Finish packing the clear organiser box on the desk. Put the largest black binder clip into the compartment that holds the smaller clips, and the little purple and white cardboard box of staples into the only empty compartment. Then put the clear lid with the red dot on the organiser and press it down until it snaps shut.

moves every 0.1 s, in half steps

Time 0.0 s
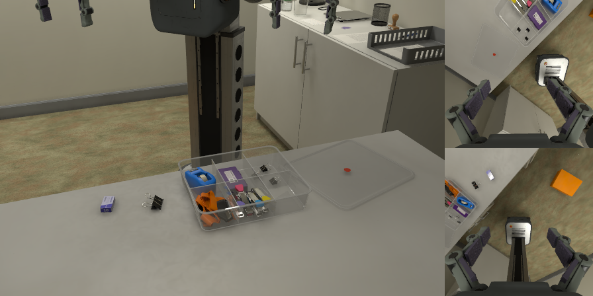C530 R414557487500600500410500544106e419522565 L544563489500600500410500544106e585530556

R499500506 L499498504
L499488504
L498472504500500502493
R499500508 L479478493496492514500
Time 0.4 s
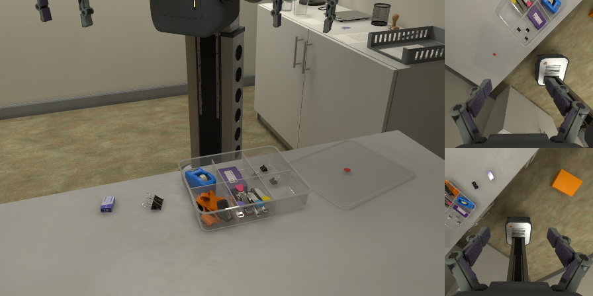C530 R414557487500600500410500544106e419524565 L544561489499600500410499544099e584526556

L451506475492482533491
L425542458492470549500
L410568444494462560491
L413572442501460555500e493680432
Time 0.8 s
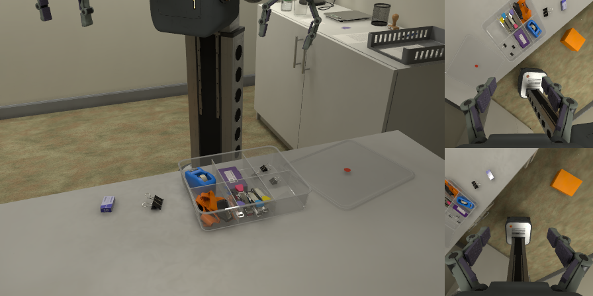C530 R414557487500600500410500544106e419523565 L532567481473596494407476528086e585536553

L416562451506464547500e473678432
L425550460509468538500e465632447
L426546464512468534494e461604461
L419554459517462537500e451604461
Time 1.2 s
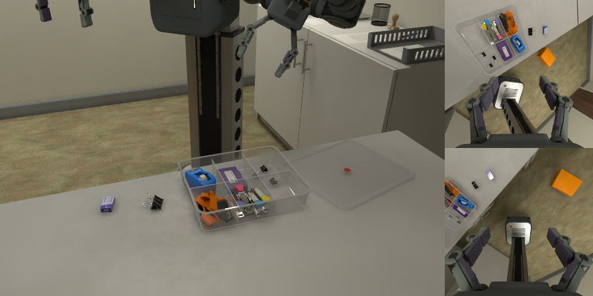C530 R414557487500600500410500544106e419522565 L519577473453588492412453507080e581561543

L405564451525454542493
L398572444535448543500
L393576442541446542492
L392576444545444538500
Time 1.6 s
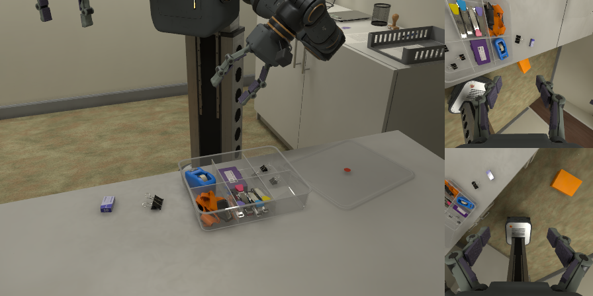C530 R414557487500600500410500544106e419523565 L502589463435575493429436472067e568581536

L392578448550444535492
L393578452554444531500
L395580452559444528492
L397582454562442522500
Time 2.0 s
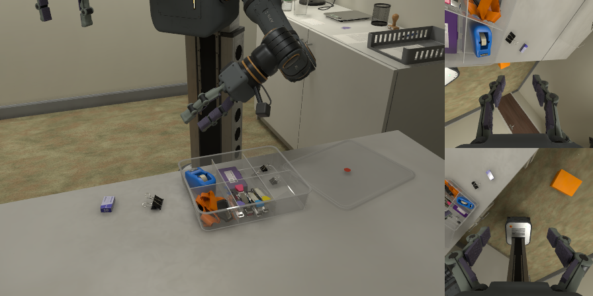C530 R414557487500600500410500544106e419523565 L484603454424565493457441432054e550594532

L399584455566442517491
L406586460567440511500
L420586461568440505491
L440586468565442498500
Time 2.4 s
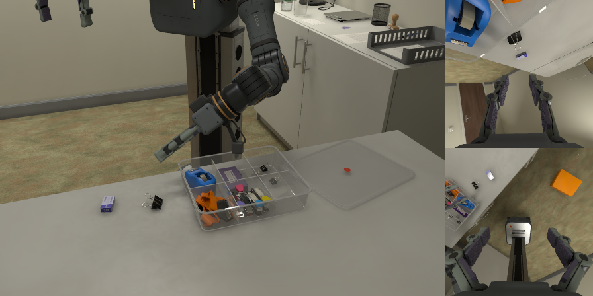C530 R414557487500600500410500544106e419523565 L468618447422562492488474404039e532599530

L461578473557446493496
L478562481543458492500
L491542489527470491500
L497520496515484494500
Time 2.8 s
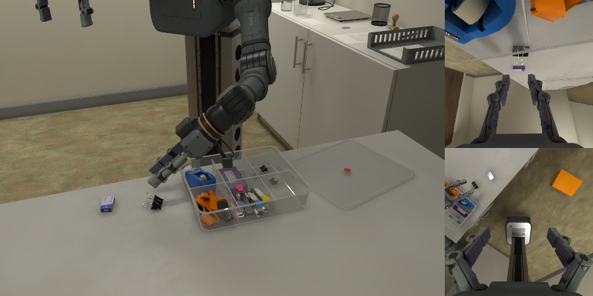C530 R414557487500600500410500544106e419523565 L464629443427567492510499401038e524598528

L500508500504492497500
hold
L502498502
hold
hold
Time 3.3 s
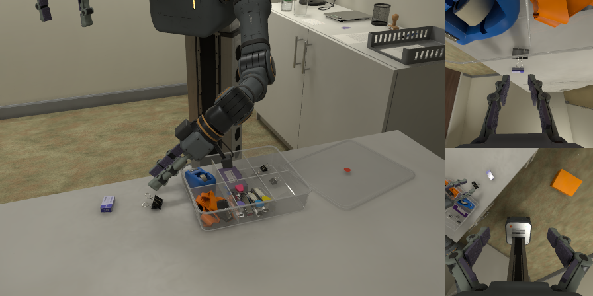C530 R414557487500600500410500544106e419523565 L464629443427568491513500401038e523598528

hold
L499494504
L499494506
hold
hold
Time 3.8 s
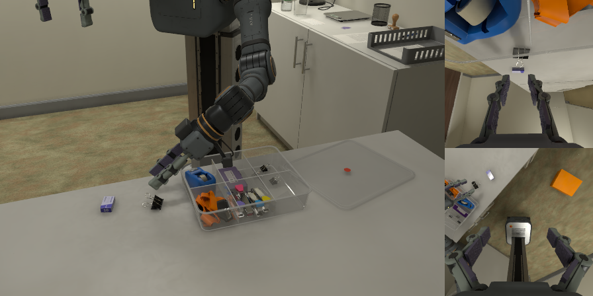C530 R414557487500600500410500544106e419523565 L464629443427568491512500401038e523599528

hold
L496508501
L490522501
L484538502
L480546501
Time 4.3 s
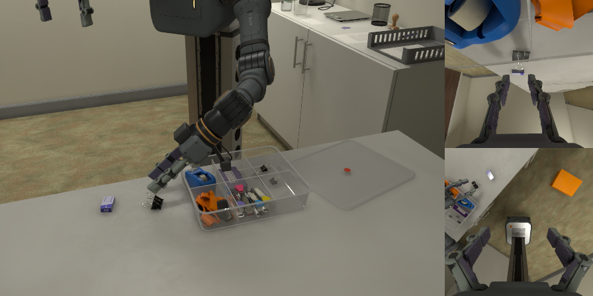C530 R414557487500600500410500544106e419523565 L463632443427568491512500401038e522599528

L480544501
L484536502
L490520503
L496508503
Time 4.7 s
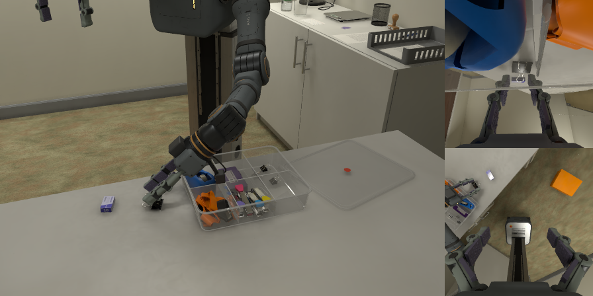C530 R414557487500600500410500544106e419523565 L460639443427568491512500401038e519599528

hold
L500498502500500500473
hold
hold
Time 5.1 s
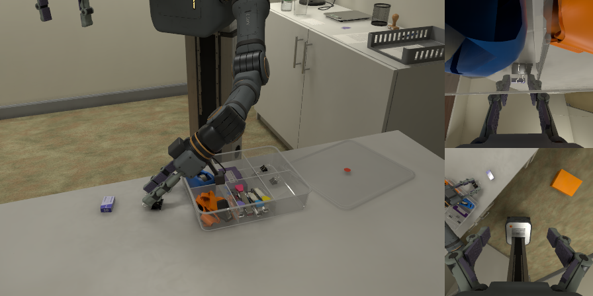C530 R414557487500600500410500544106e419523565 L460640443427568491512500401031e519598528

hold
hold
hold
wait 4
R499496508e498502498 L499494504
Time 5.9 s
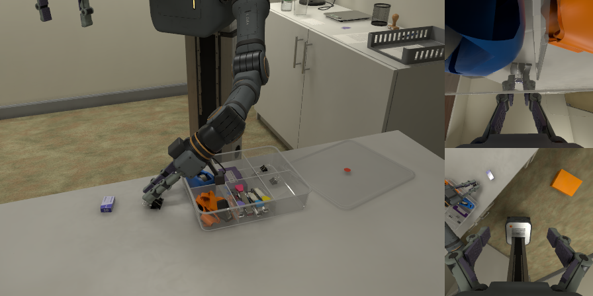C530 R414557487500600500410500544106e419523565 L460640443427568491512500401015e519598528

R499488508e498492498 L499484504e496484498
R499474508e498478498 L499470504e496470498
R499458508e498464498 L499454504e496456498
R499442508e497466494 L501442504e497444496
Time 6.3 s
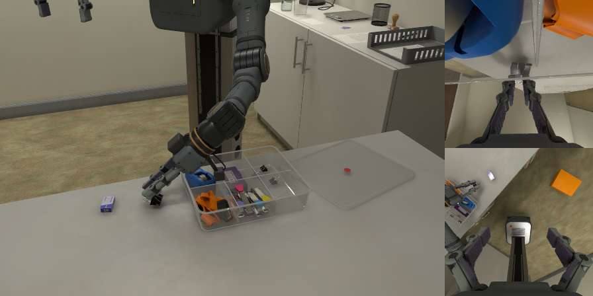C530 R414554487500600500410500544106e419519566 L460636443427568491512500401015e519595528

R499432508e495468491 L501430504e499440496
R499432508e495466491 L499430504e497438496
R499438508e497456496 L500432502e497438496
R499440508e498450498 L500436502e495438495
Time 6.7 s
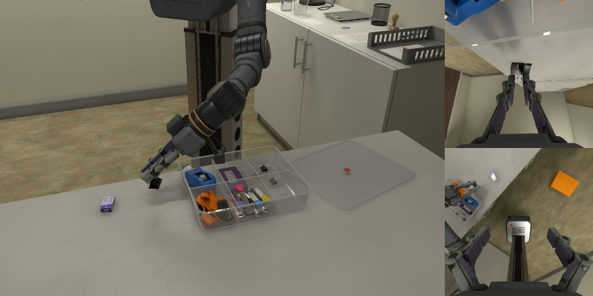C530 R414542487500600500410500544106e419512564 L460625443427568491512500401015e519585528

R499442508e498446500 L499438504e497438496
R501442508e498446500 L499438504e497438496
R501442508e500444500 L499440504e495438495
R501442508e500444500 L499440504e495438495
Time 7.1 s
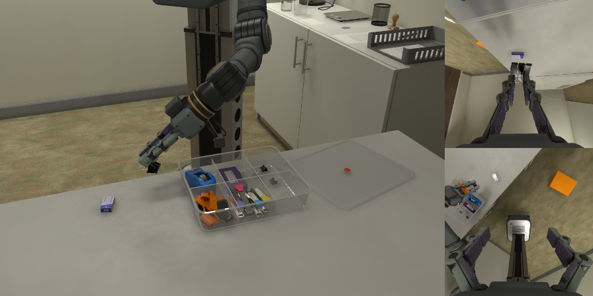C530 R414532487500600500410500544106e419502564 L460615443427568491512500401015e519575528

R499442508e498444500 L499440504e495438495
R499442508e498444500 L499438504e495438495
R499446508e500442500 L499442504e495438495
R499454508e501428506 L499452504e493438495
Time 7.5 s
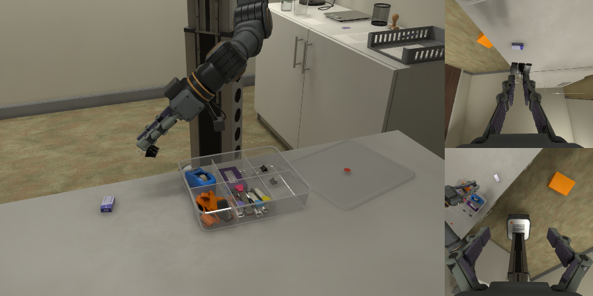C530 R414523487500600500410500544106e419492564 L460605443427568491512500401015e519565528

R499470508e501444506 L499466504e493454495
R499484510
hold
hold
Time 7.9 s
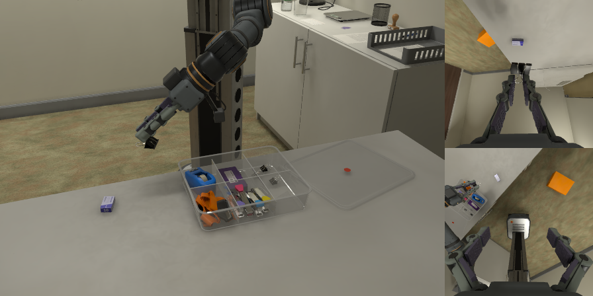C530 R414519487500600500410500544106e419483566 L460601443427568491512500401015e519560528

R499498508
hold
L499496504
L503498504500498500500
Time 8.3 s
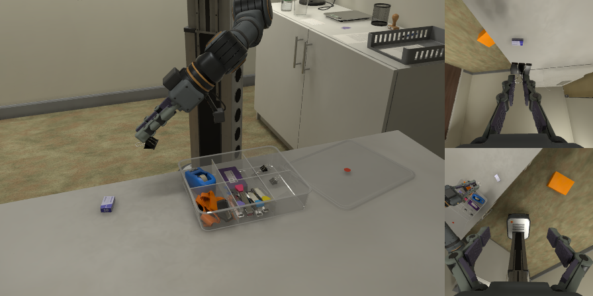C530 R414519487500600500410500544106e419484565 L460601443427568491512500401015e519560528

L515502510500494498500
L534508517501488496500
L563516526503480494500
L586524533505474493500
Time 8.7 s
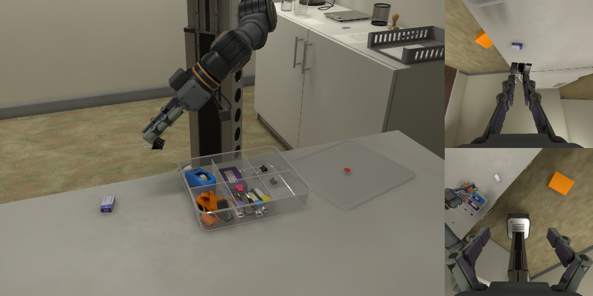C530 R414519487500600500410500544106e419484565 L465603444429570487518500402015e524564532

L608532540505468491500
L615536545505466491500
L621538548505464491500
L621536548507464491500
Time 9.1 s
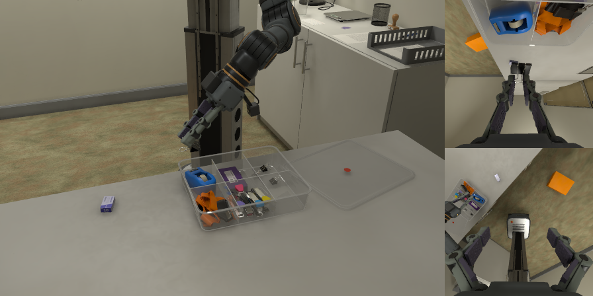C530 R414519487500600500410500544106e419484565 L484609451437574475538501407015e542571544

L621536548507464489500
L621536546507464489500
L621538546506462489500
L619536546506464489500
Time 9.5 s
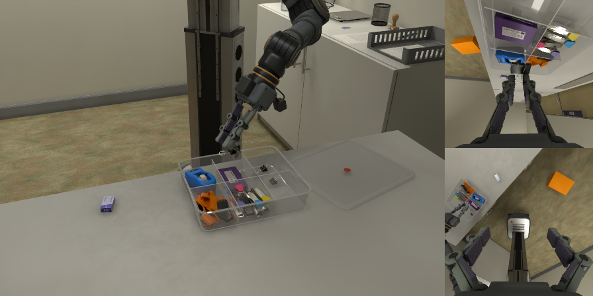C530 R414519487500600500410500544106e419484565 L505615459449579466557502418015e563566555

L611534545505466491500
L598528541505470491500
L576522532503476492500
L551514523503484494500
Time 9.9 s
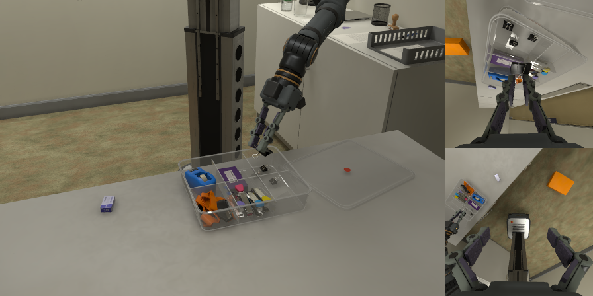C530 R414519487500600500410500544106e419484565 L522621465460582459571500430015e578554561

L527506512
hold
hold
hold
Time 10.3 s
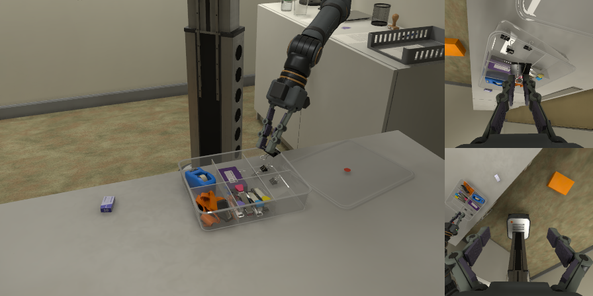C530 R414519487500600500410500544106e419484565 L525622466462583459574500433015e580551561

L501510504
L501524504
L501542504
L500552502
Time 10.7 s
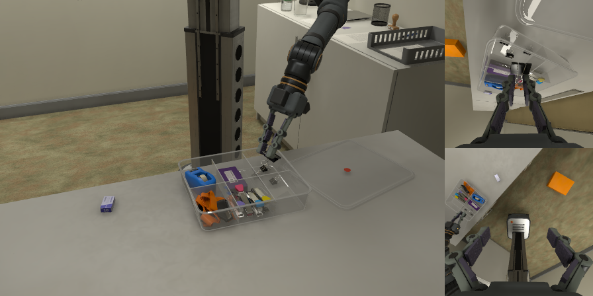C530 R414519487500600500410500544106e419484565 L526627467462583459574500432015e578555562

L498554504
L498550504
L499540504
L502532502498498500510
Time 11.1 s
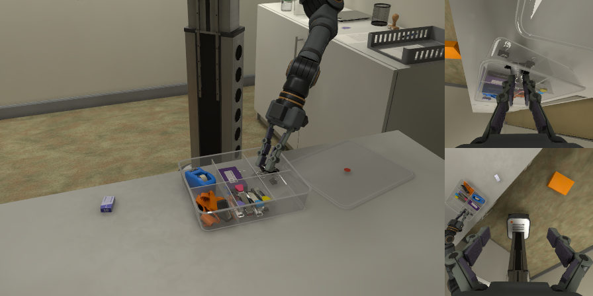C530 R414519487500600500410500544106e419484565 L526636467462583459574500432015e572563564

L500518502500498500507
L500508502
L499500504500500498500
hold
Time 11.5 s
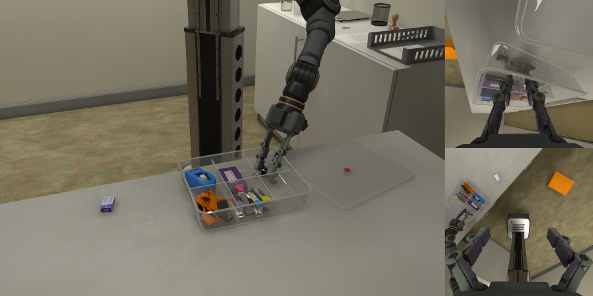C530 R414519487500600500410500544106e419484565 L526638467462583459574500433024e570565564

hold
hold
hold
L500482502
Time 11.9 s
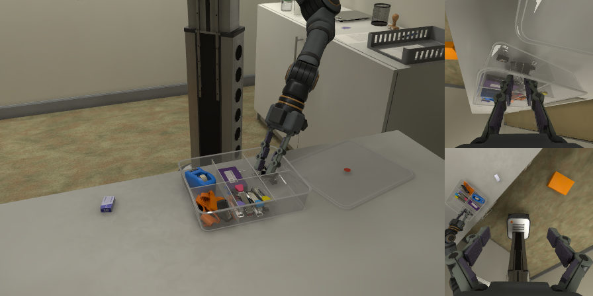C530 R414519487500600500410500544106e419484565 L526638467463583459574500433022e570565565

L500460502
L496426501498502498500
L488404500495508493504
L460412495486528480500
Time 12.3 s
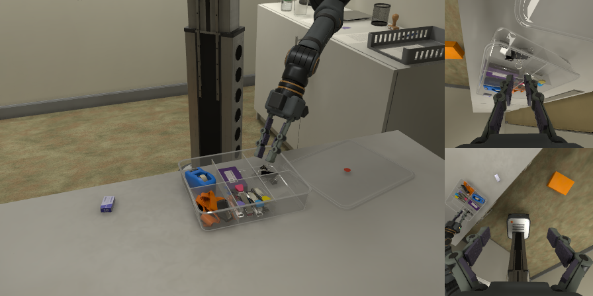C530 R414519487500600500410500544106e419484565 L525626466464583458573497431022e576558563

L435438489478548467508
L414470483469562456500
L406488480466566451505
L402498479464566449500
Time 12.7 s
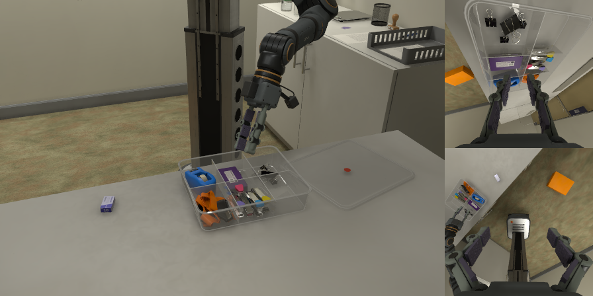C530 R414519487500600500410500544106e419484565 L511621463470584456540469414033e567566561

L404500481466566449504
L404500481466566449500
L406500482466568449503
L404500481464568449500
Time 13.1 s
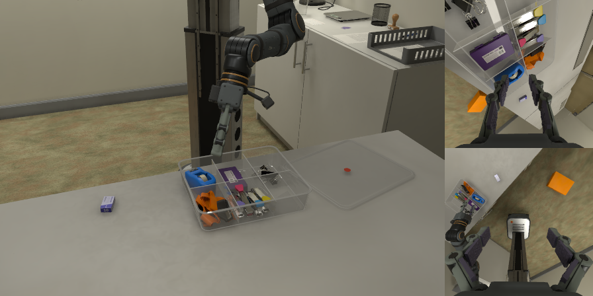C530 R414519487500600500410500544106e419484565 L495622459476583450493447416041e546579561

L404500481464568449504
L404500481464568449500
L404500481464568449503
L406500482464568449500
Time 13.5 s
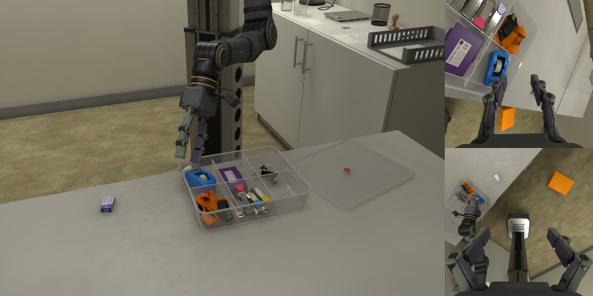C530 R414519487500600500410500544106e419484565 L478622455479579442445441440048e527584562

L406500482464566449504
L406500482464566449500
L404500481464568449503
L404500481464568449500
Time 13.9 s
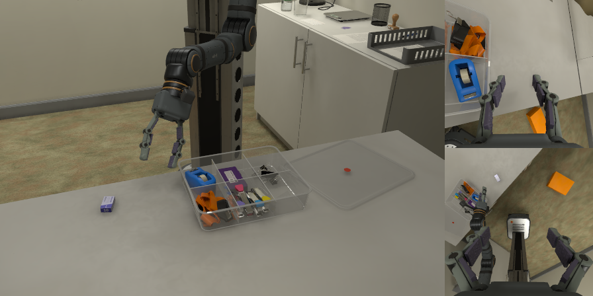C530 R414519487500600500410500544106e419484565 L462623452478573435413455480056e512584563

L404500481466568449504
L403502483466568449500
L406504482466566451500
L415520485467562455500
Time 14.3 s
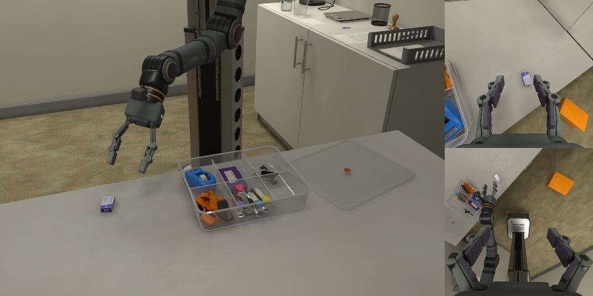C530 R414519487500600500410500544106e419484565 L445624448472567431404484523060e501581560

L429536487473552462500
L456546494483534476500
L480546497491516489503
L500532502
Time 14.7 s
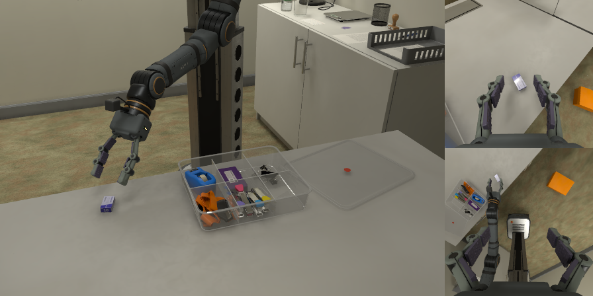C530 R414519487500600500410500544106e419484565 L437631446468565431409501542062e496577556

hold
hold
hold
hold
hold
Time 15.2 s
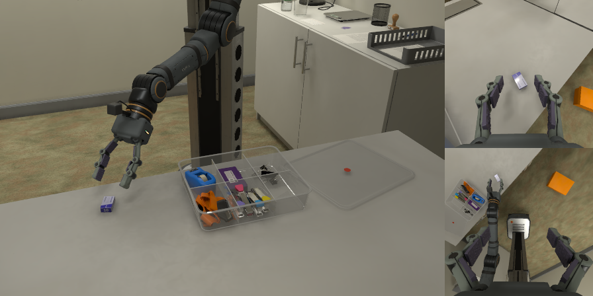C530 R414519487500600500410500544106e419484565 L438632447468564430409500542063e496577555

hold
L498508498
L495520493
L492538485
L490544481
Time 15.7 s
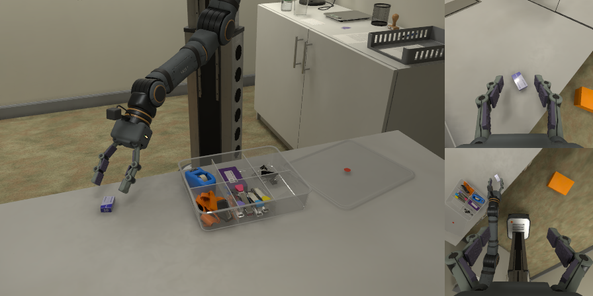C530 R414519487500600500410500544106e419484565 L437636445468564430409500542063e495575552

L492544483
L493534489
L496518498
L500506502
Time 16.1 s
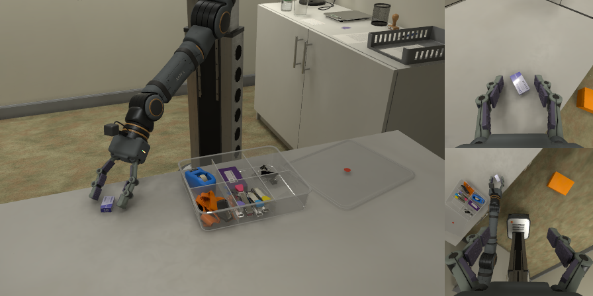C530 R414519486500600500410500544106e419484565 L436643442468564430409500542063e492567544

hold
L503496504500500500460
L501494504500500500460
L501494504500500500460
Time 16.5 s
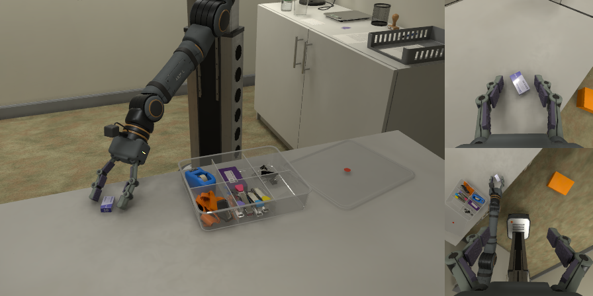C530 R414519487500600500410500544106e419484565 L436643442468564430409500542063e491567543

hold
L501496504500500500464
hold
hold
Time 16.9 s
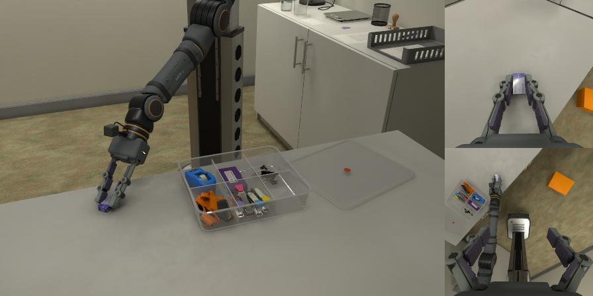C530 R414519487500600500410500544106e419484565 L436643442468564430409500542023e491567543

hold
hold
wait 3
L501482504
L501462504
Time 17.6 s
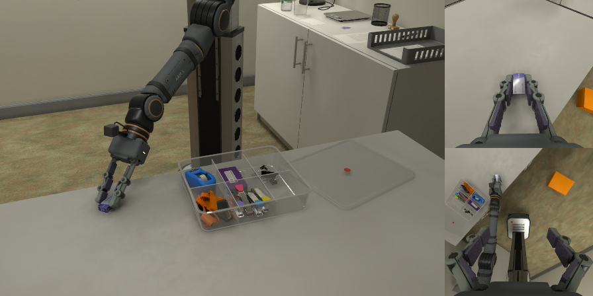C530 R414519487500600500410500544106e419484565 L436643442468564430409500542023e492567543

L505428505
L516404504500498500500
L550408504502490500500
L588430503504480501500
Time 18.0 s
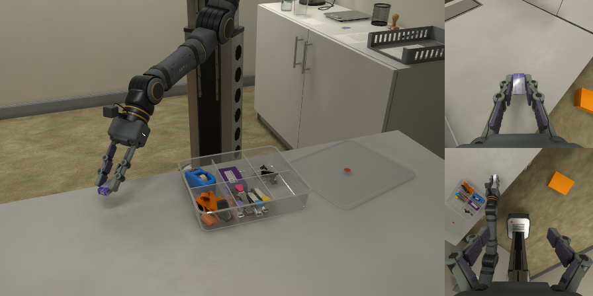C530 R414519487500600500410500544106e419484565 L438630442469565431409500541023e495575551

L621464504504474501500
L637484502504470499500
L643494502506468499500
L643496500506468499500
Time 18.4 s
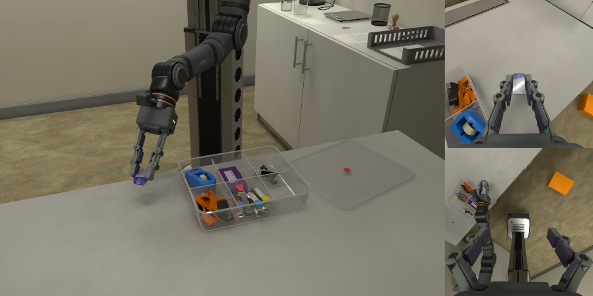C530 R414519487500600500410500544106e419484565 L459625443480567429403499526023e506581557

L643496502506468499500
L643498502506468499500
L645498503508466499500
L645498503508466499500
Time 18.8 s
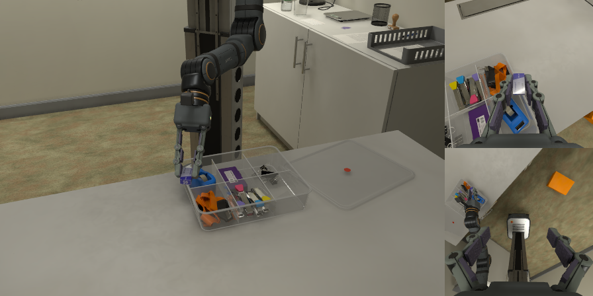C530 R414519487500600500410500544106e419484565 L483625443492570429400498508023e520583559

L645496503508466497500
L643496502506468497500
L643496502506468497500
L643498504506468499500
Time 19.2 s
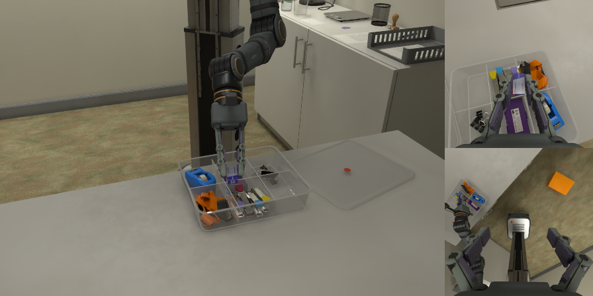C530 R414519487500600500410500544106e419484565 L507625444506574433401499490023e534581558

L637496504506470499500
L625496504506472499500
L596494502504478499500
L568496505504484499500
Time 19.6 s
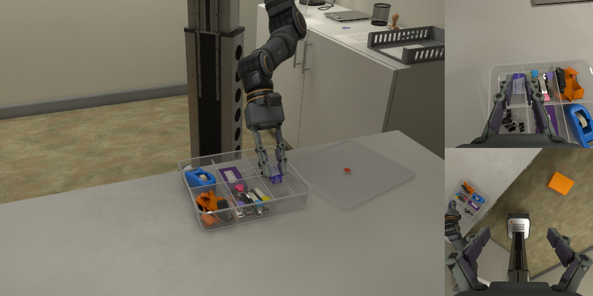C530 R414519487500600500410500544106e419484565 L529625444517576437404499473023e547577556

L536496505
L516496504
hold
hold
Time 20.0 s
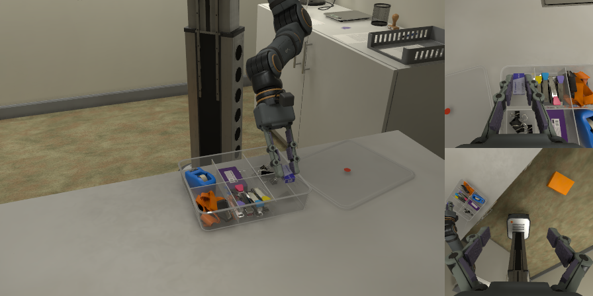C530 R414519487500600500410500544106e419484565 L534625444520577439405500470023e550575556

hold
L500510502
L500524502
L500544502
L498552502
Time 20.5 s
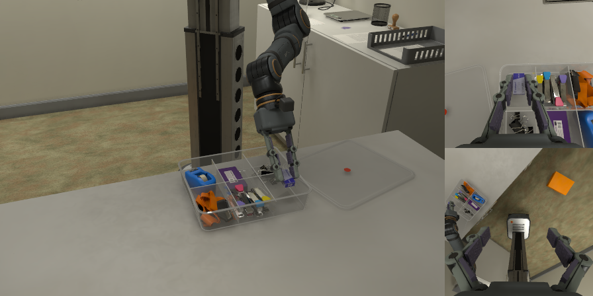C530 R414519487500600500410500544106e419484565 L534629444519577439405500470023e548576556

L498554504
L499548504
L499540506
L499532504498500500510
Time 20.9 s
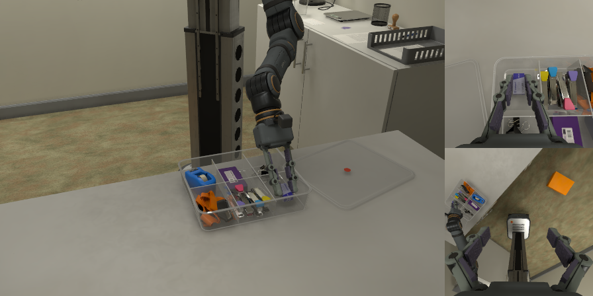C530 R414519487500600500410500544106e419484565 L534638444519577439405500470023e544578556

L499520504498500500507
hold
L498498504500500500500
hold
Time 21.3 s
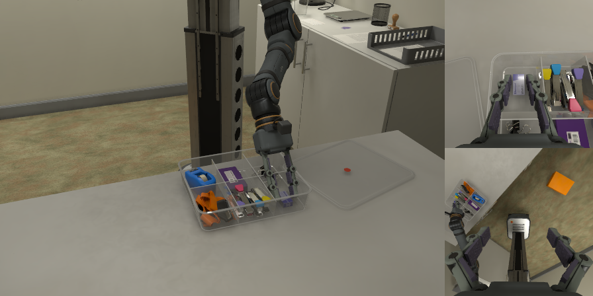C530 R414519487500600500410500544106e419484565 L534641444520576438405500470030e543578556

hold
hold
L500498502
hold
hold
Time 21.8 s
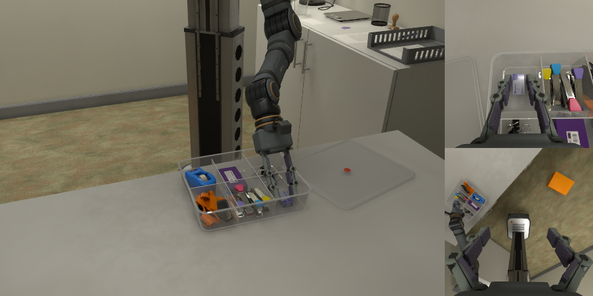C530 R414519487500600500410500544106e419484565 L534641444520577439405500470030e543578556

L500496502
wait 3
L500480502
L500462502
L503428504
L513410512500498500515
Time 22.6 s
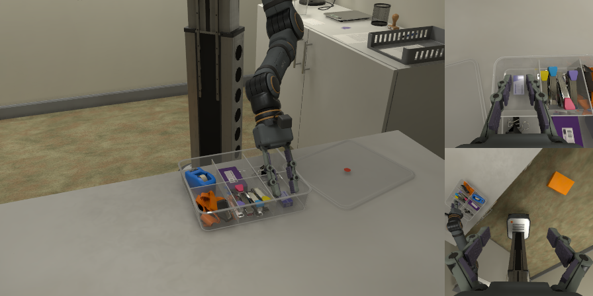C530 R414519487500600500410500544106e419484565 L534636444519576439405500470030e545577556

L542416532498494500500
L573444556496490498530
L599478575494488497500
L608498581494488497532
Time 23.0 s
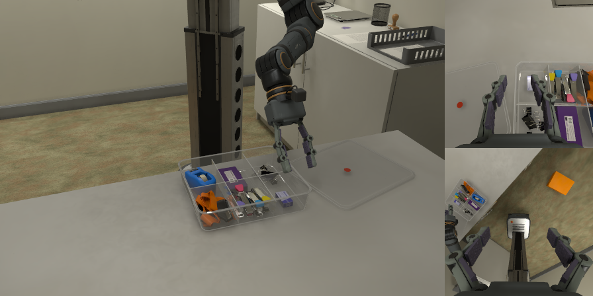C530 R414519487500600500410500544106e419484565 L544625451523575438406500466056e561571562

L612510583494488497500
L612514585494488497520
L612514585494488497500
L610516583494488497519
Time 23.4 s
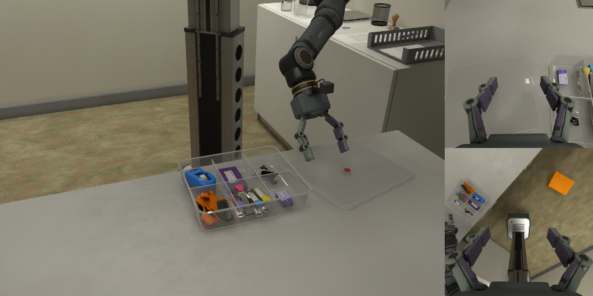C530 R414519487500600500410500544106e419484565 L562627465528572437409500459089e581554568

L597530575496488498500
L579544561498490498500
L549552541
L523546521
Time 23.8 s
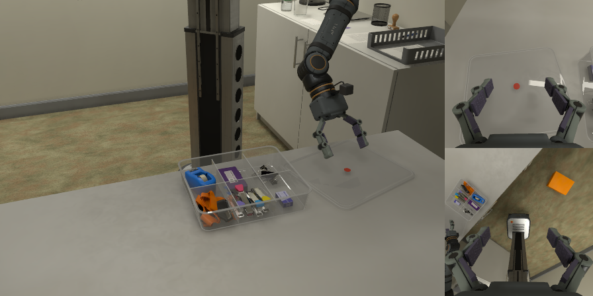C530 R414519487500600500410500544106e419484565 L577634476532571437411500454099e586544570

L507530509
hold
hold
hold
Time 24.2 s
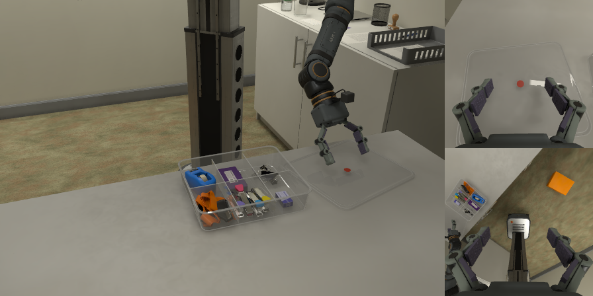C530 R414519487500600500410500544106e419484565 L577638476533571437411500454099e584550573

L499510504
L499524504
L499536504
L498534502
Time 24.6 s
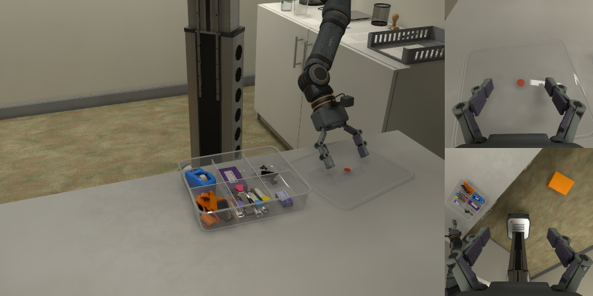C530 R414519487500600500410500544106e419484565 L578642476533571438411501454099e582555575

L498524504
hold
L496506518
L492506529
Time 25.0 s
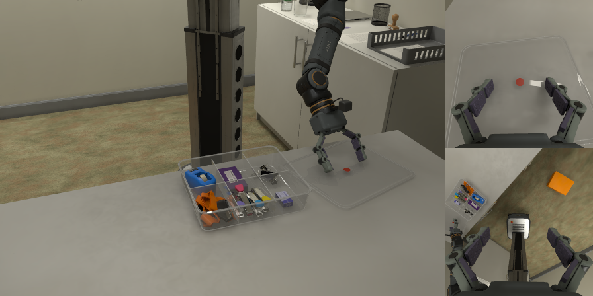C530 R413519487500600500410500544106e419484565 L577644477533570437411501454099e580558576

L488508549
L484506562
L481506572
L479506572
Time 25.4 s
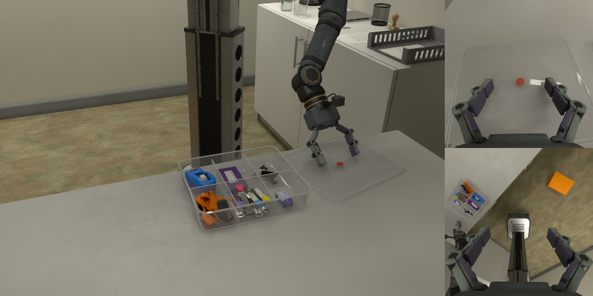C530 R414519487500600500410500544106e419484565 L574644485533570436411500454099e583555580

L482508562
L488506549
L494506531
hold
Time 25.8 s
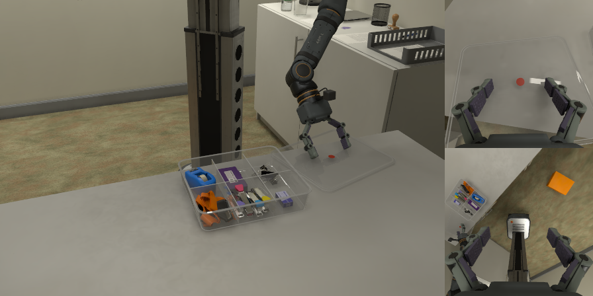C530 R414519487500600500410500544106e419485565 L571644493533570436411500454099e584552584

hold
hold
L501506508
L503504508502500500507
L503490508
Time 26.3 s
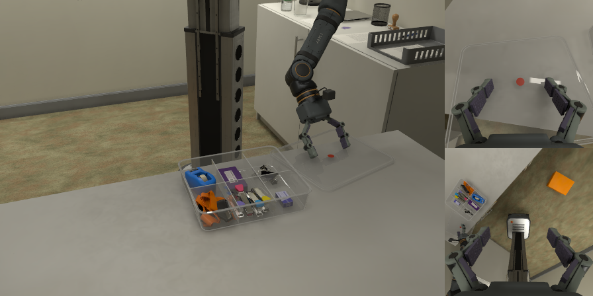C530 R414519487500600500410500544106e419485565 L571644493533570437411500454099e584552584

L501472510500502498500
L493450521496514483500
L479436534490530468467
L469438552486546452500
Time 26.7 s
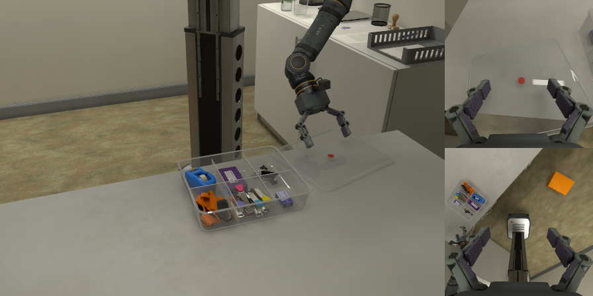C530 R414519487500600500410500544106e419484565 L570636497533565432407508463106e589544581

L462448562483554441460
L461462566483554431460
L463476564484552425460
L466490562486544420460
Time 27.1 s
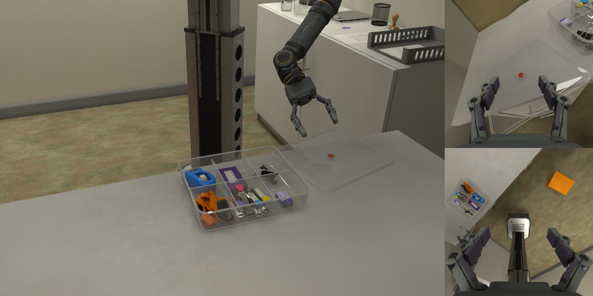C530 R414519487500600500410500544106e419484565 L563631507531546417410543490071e587547596

L466502560489536414463
L466510558491530412500
L464514558492528410474
L464518558491526412500
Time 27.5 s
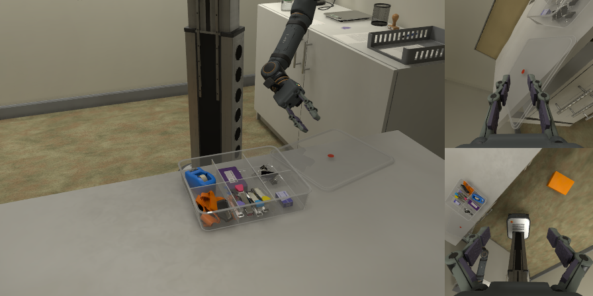C530 R414519487500600500410500544106e419485565 L558632517533524409443582501034e570560617

L466524556493526412493
L474546547493518416500
L481566534494512425500
L489572521493504443500
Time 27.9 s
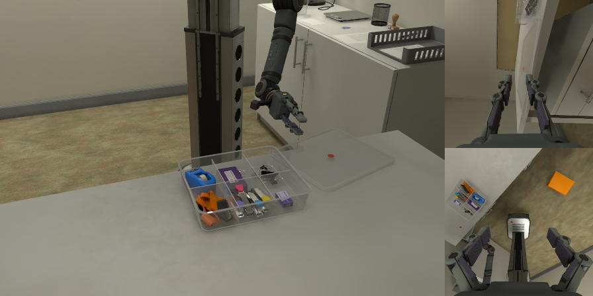C530 R414519487500600500410500544106e419485565 L554641524531504405488599501029e555570622

L493560511497500463500
L495534505498498482500
hold
L500502502
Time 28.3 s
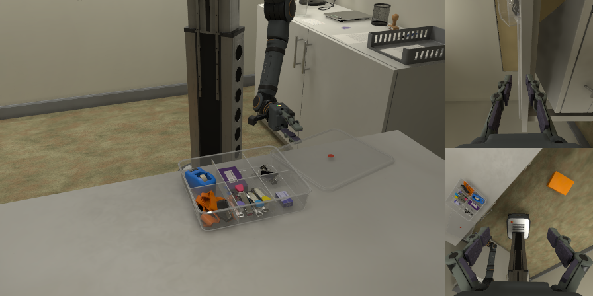C530 R414519487500600500410500544106e419485565 L553647525532499405500600499029e548576617

hold
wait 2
L500498502
L502498498500500500497
L505498493
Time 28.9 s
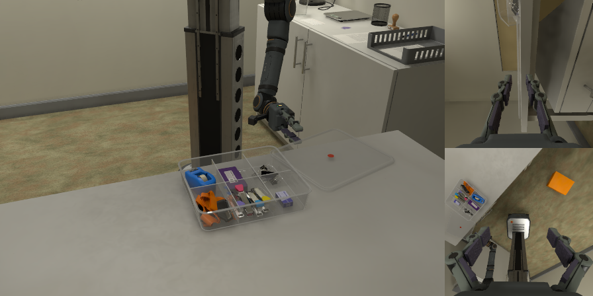C530 R414519487500600500410500544106e419485565 L553647525532500405500600500029e548576617

L511498481500500500495
L516498472
L516498468
L514496470
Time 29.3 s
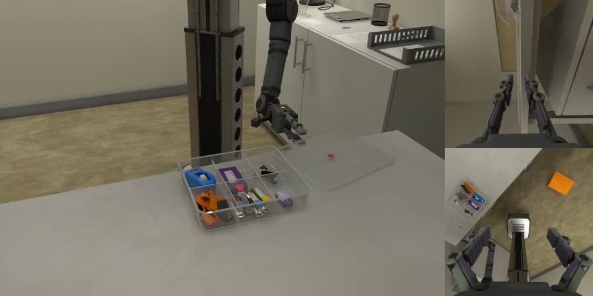C530 R414519487500600500410500544106e419485565 L556647520532500405500600500024e549577614

L509498479
L505498491
hold
hold
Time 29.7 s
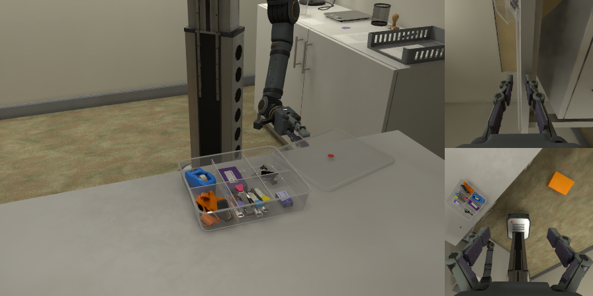C530 R414519487500600500410500544106e419485565 L557647518532500405500600500024e550577612

L500496502500500500476
hold
hold
hold
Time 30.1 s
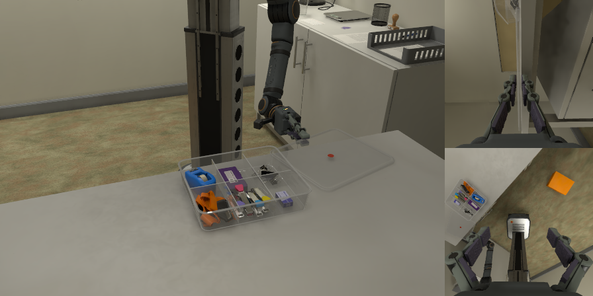C530 R414519487500600500410500544106e419485565 L557647517532500405500600500008e550577612

hold
hold
hold
hold
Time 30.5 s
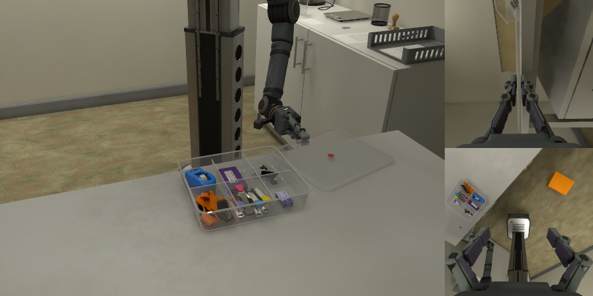C530 R414519487500600500410500544106e419485565 L557647518532500405500600500007e550577612

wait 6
L498500502
hold
hold
hold
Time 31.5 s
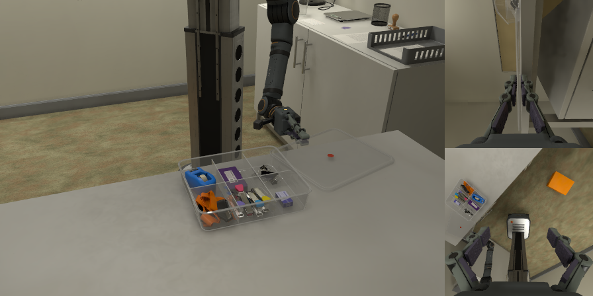C530 R414519487500600500410500544106e419485565 L557647517532499405500600499007e550578612

L498484502
L498468502500500500500
L500442502
L499422504
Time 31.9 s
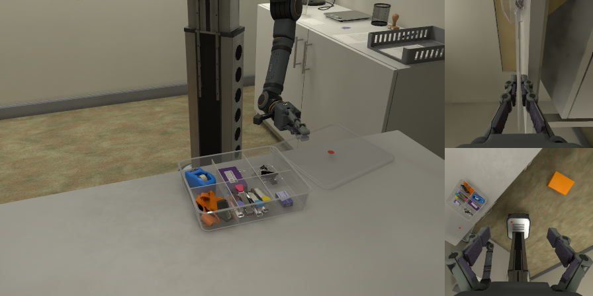C530 R414519487500600500410500544106e419485565 L557641517532501405500600501007e552575614

L499408504496502498500
L494406499
L470422480494504497500
L443442460494508497500
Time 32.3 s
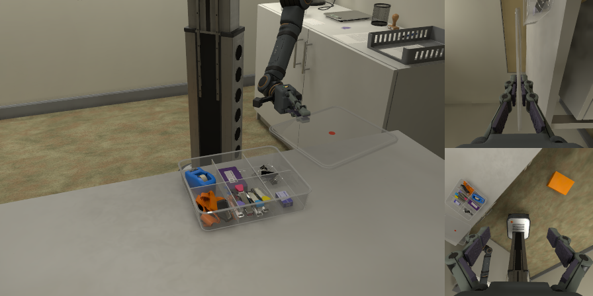C530 R414519487500600500410500544106e419485565 L554627516531500405501600500007e561567620

L415466439496512498500
L400484431498516500500
L395494426498516500500
L393500426498516500500
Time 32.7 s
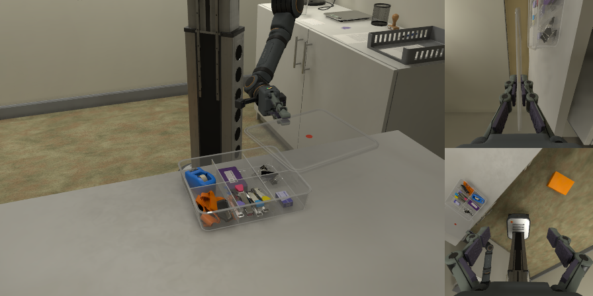C530 R414519487500600500410500544106e419485565 L538625504523498403501600498007e554573617

L393500424500518500500
L391500423500518500500
L391500423500518500500
L393502426500516500500
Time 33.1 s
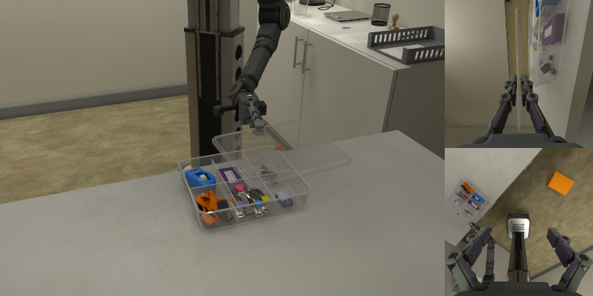C530 R414519487500600500410500544106e419484565 L520625490514498401501600498007e542581610

L398500430500516500500
L407500438500516500500
L428500452500512500500
L450500467500510500500
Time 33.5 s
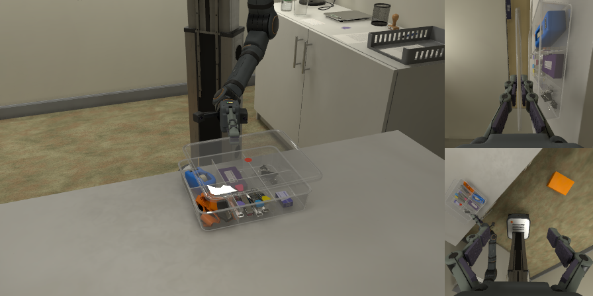C530 R414519487500600500410500544106e419484565 L505625480507498400500600498007e532586601

L472500482
hold
hold
hold
hold
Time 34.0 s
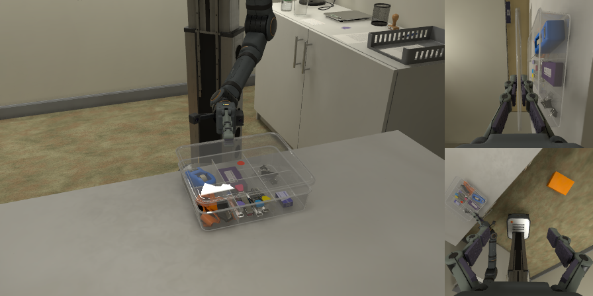C530 R414519487500600500410500544106e419484565 L503625478504498400500600498007e531586599

L502504502506498501500
L502510502514498504500
L502516502514500504500
L500516502508500503510
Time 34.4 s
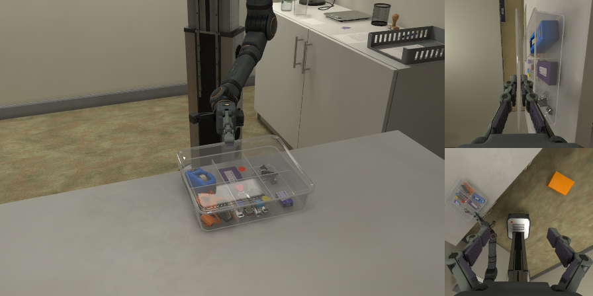C530 R414519487500600500410500544106e419484565 L503628478505505400499600505007e531586600

L500510502502500500508
L498502502
L498496502
hold
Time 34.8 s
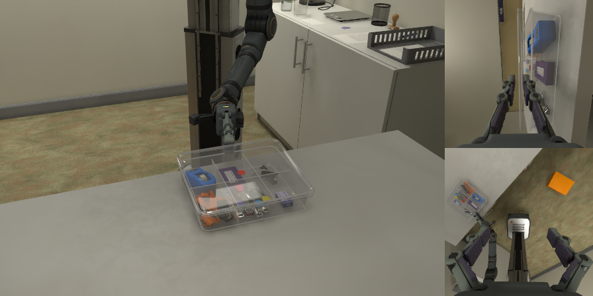C530 R414519487500600500410500544106e419484565 L503629478505505400498600505015e531586599

L500496502
hold
L499498510
L496498518
L493498525
L490496527
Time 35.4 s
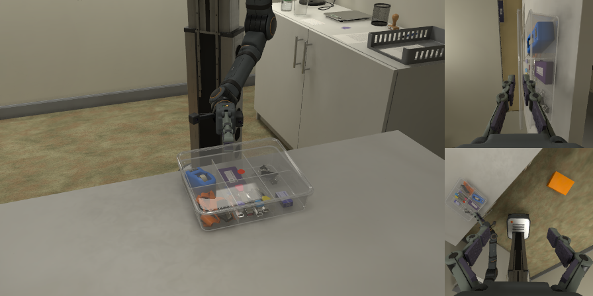C530 R414519487500600500410500544106e419484565 L503629480505505400499600505015e530586601

L490498527
L490498527
L493498525
L493498525
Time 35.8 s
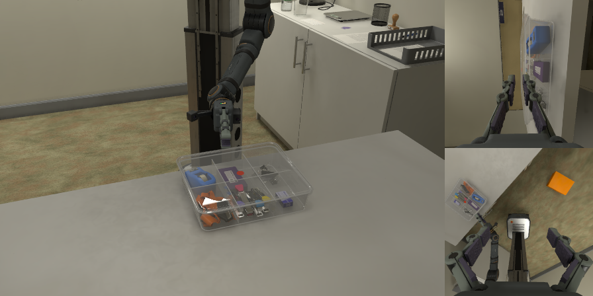C530 R414519487500600500410500544106e419484565 L501629484505505400498600505015e529586605

hold
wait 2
L500498502
hold
L500496502502500500500
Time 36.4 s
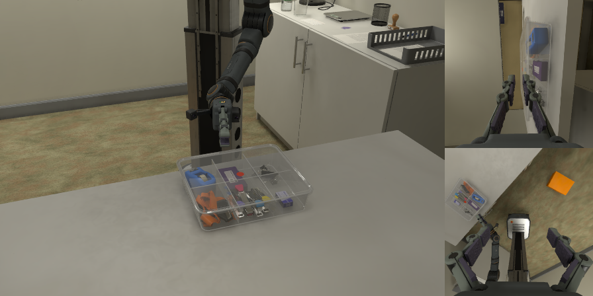C530 R414519487500600500410500544106e419484565 L501629486505505400498600505015e529585606

L502488500507496507500
L505480493514492514496
L510474471525484525500
L515476447534480533493
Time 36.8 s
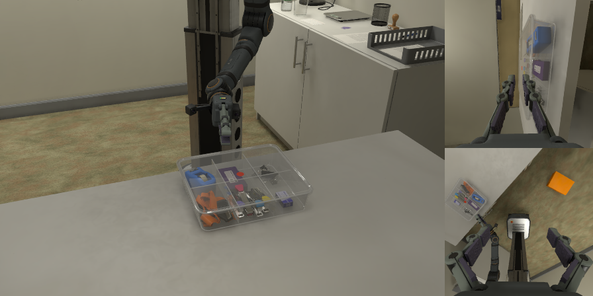C530 R414519487500600500410500544106e419484565 L502627484509513401491599512014e529585607

L518482422541476540500
L520490406545476544500
L522496396548474547494
L522498390552472551500
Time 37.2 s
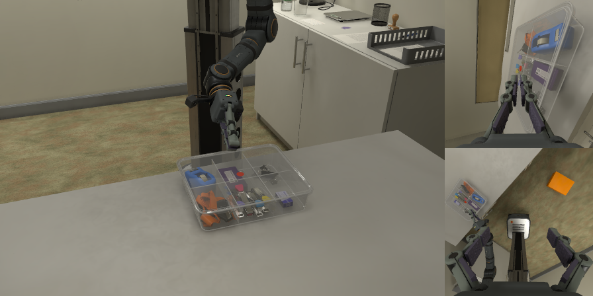C530 R414519487500600500410500544106e419484565 L506624469516539409465588531001e532587593

L522500394552474549500
L517510415543478540500
L513522445531486528500
L505530474
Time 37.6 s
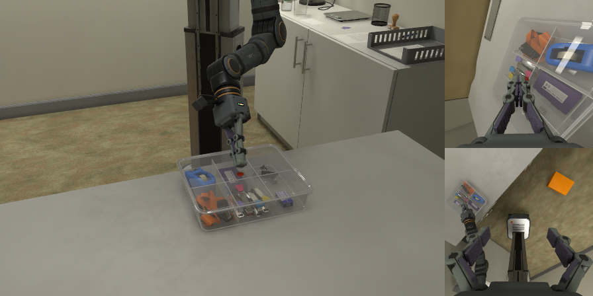C530 R414519486500600500410500544106e419484565 L509626453515564425441566545000e535585570

L503530492
L500528502
L499528506
L499528506
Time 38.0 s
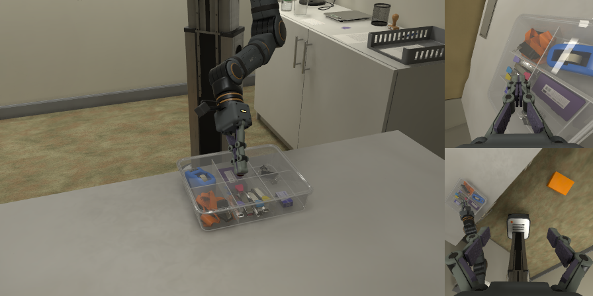C530 R414518488500600500410500544106e419484565 L509629451514565426439565545000e534584568

L499528504504498501500
hold
hold
L499524504
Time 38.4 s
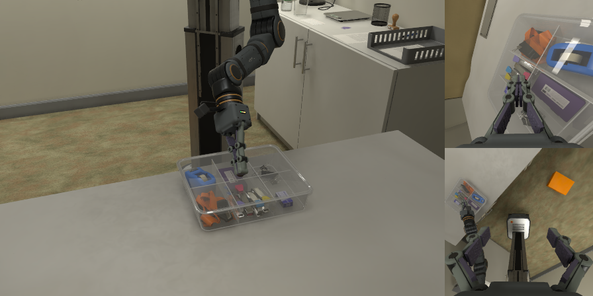C530 R414519488500600500410500544106e419485565 L509630452515565425439565545000e533585568

hold
hold
L499508504
L499488506506500503512
L498454516
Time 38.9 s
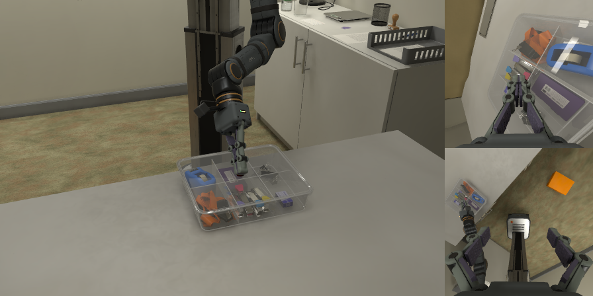C530 R414519487500600500410500544106e419485565 L509629452514567427438564546001e534585568

L494420533502500502540
L488396561498500500537
L485394587498500500540
L484402595500500500536
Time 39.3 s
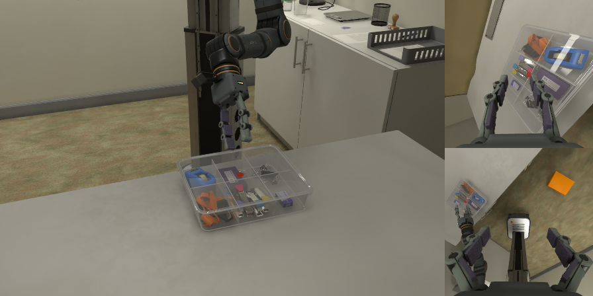C530 R414519487500600500410500544106e419484565 L507613462514567427438564546052e538585573

L484412589500500500532
L487432571
L489450551
L494472529
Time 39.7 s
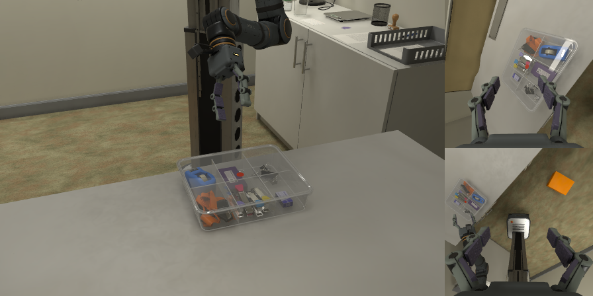C530 R414519487500600500410500544106e419484565 L505602473513567427438563547077e540585580

hold
hold
hold
hold
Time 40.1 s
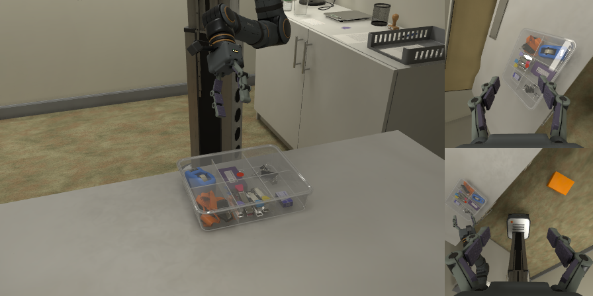C530 R414519487500600500410500544106e419485565 L505601474514567427438563546077e539586581

hold
hold
hold
hold
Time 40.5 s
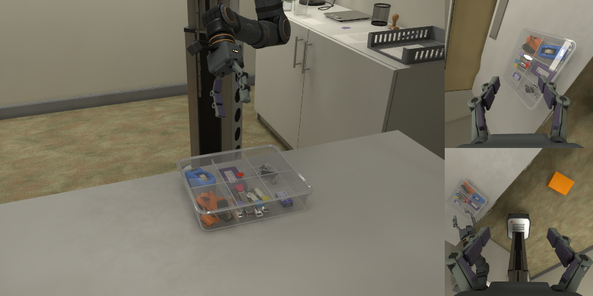C530 R414519487500600500410500544106e419484565 L505601474514567427438564546077e539586581

done
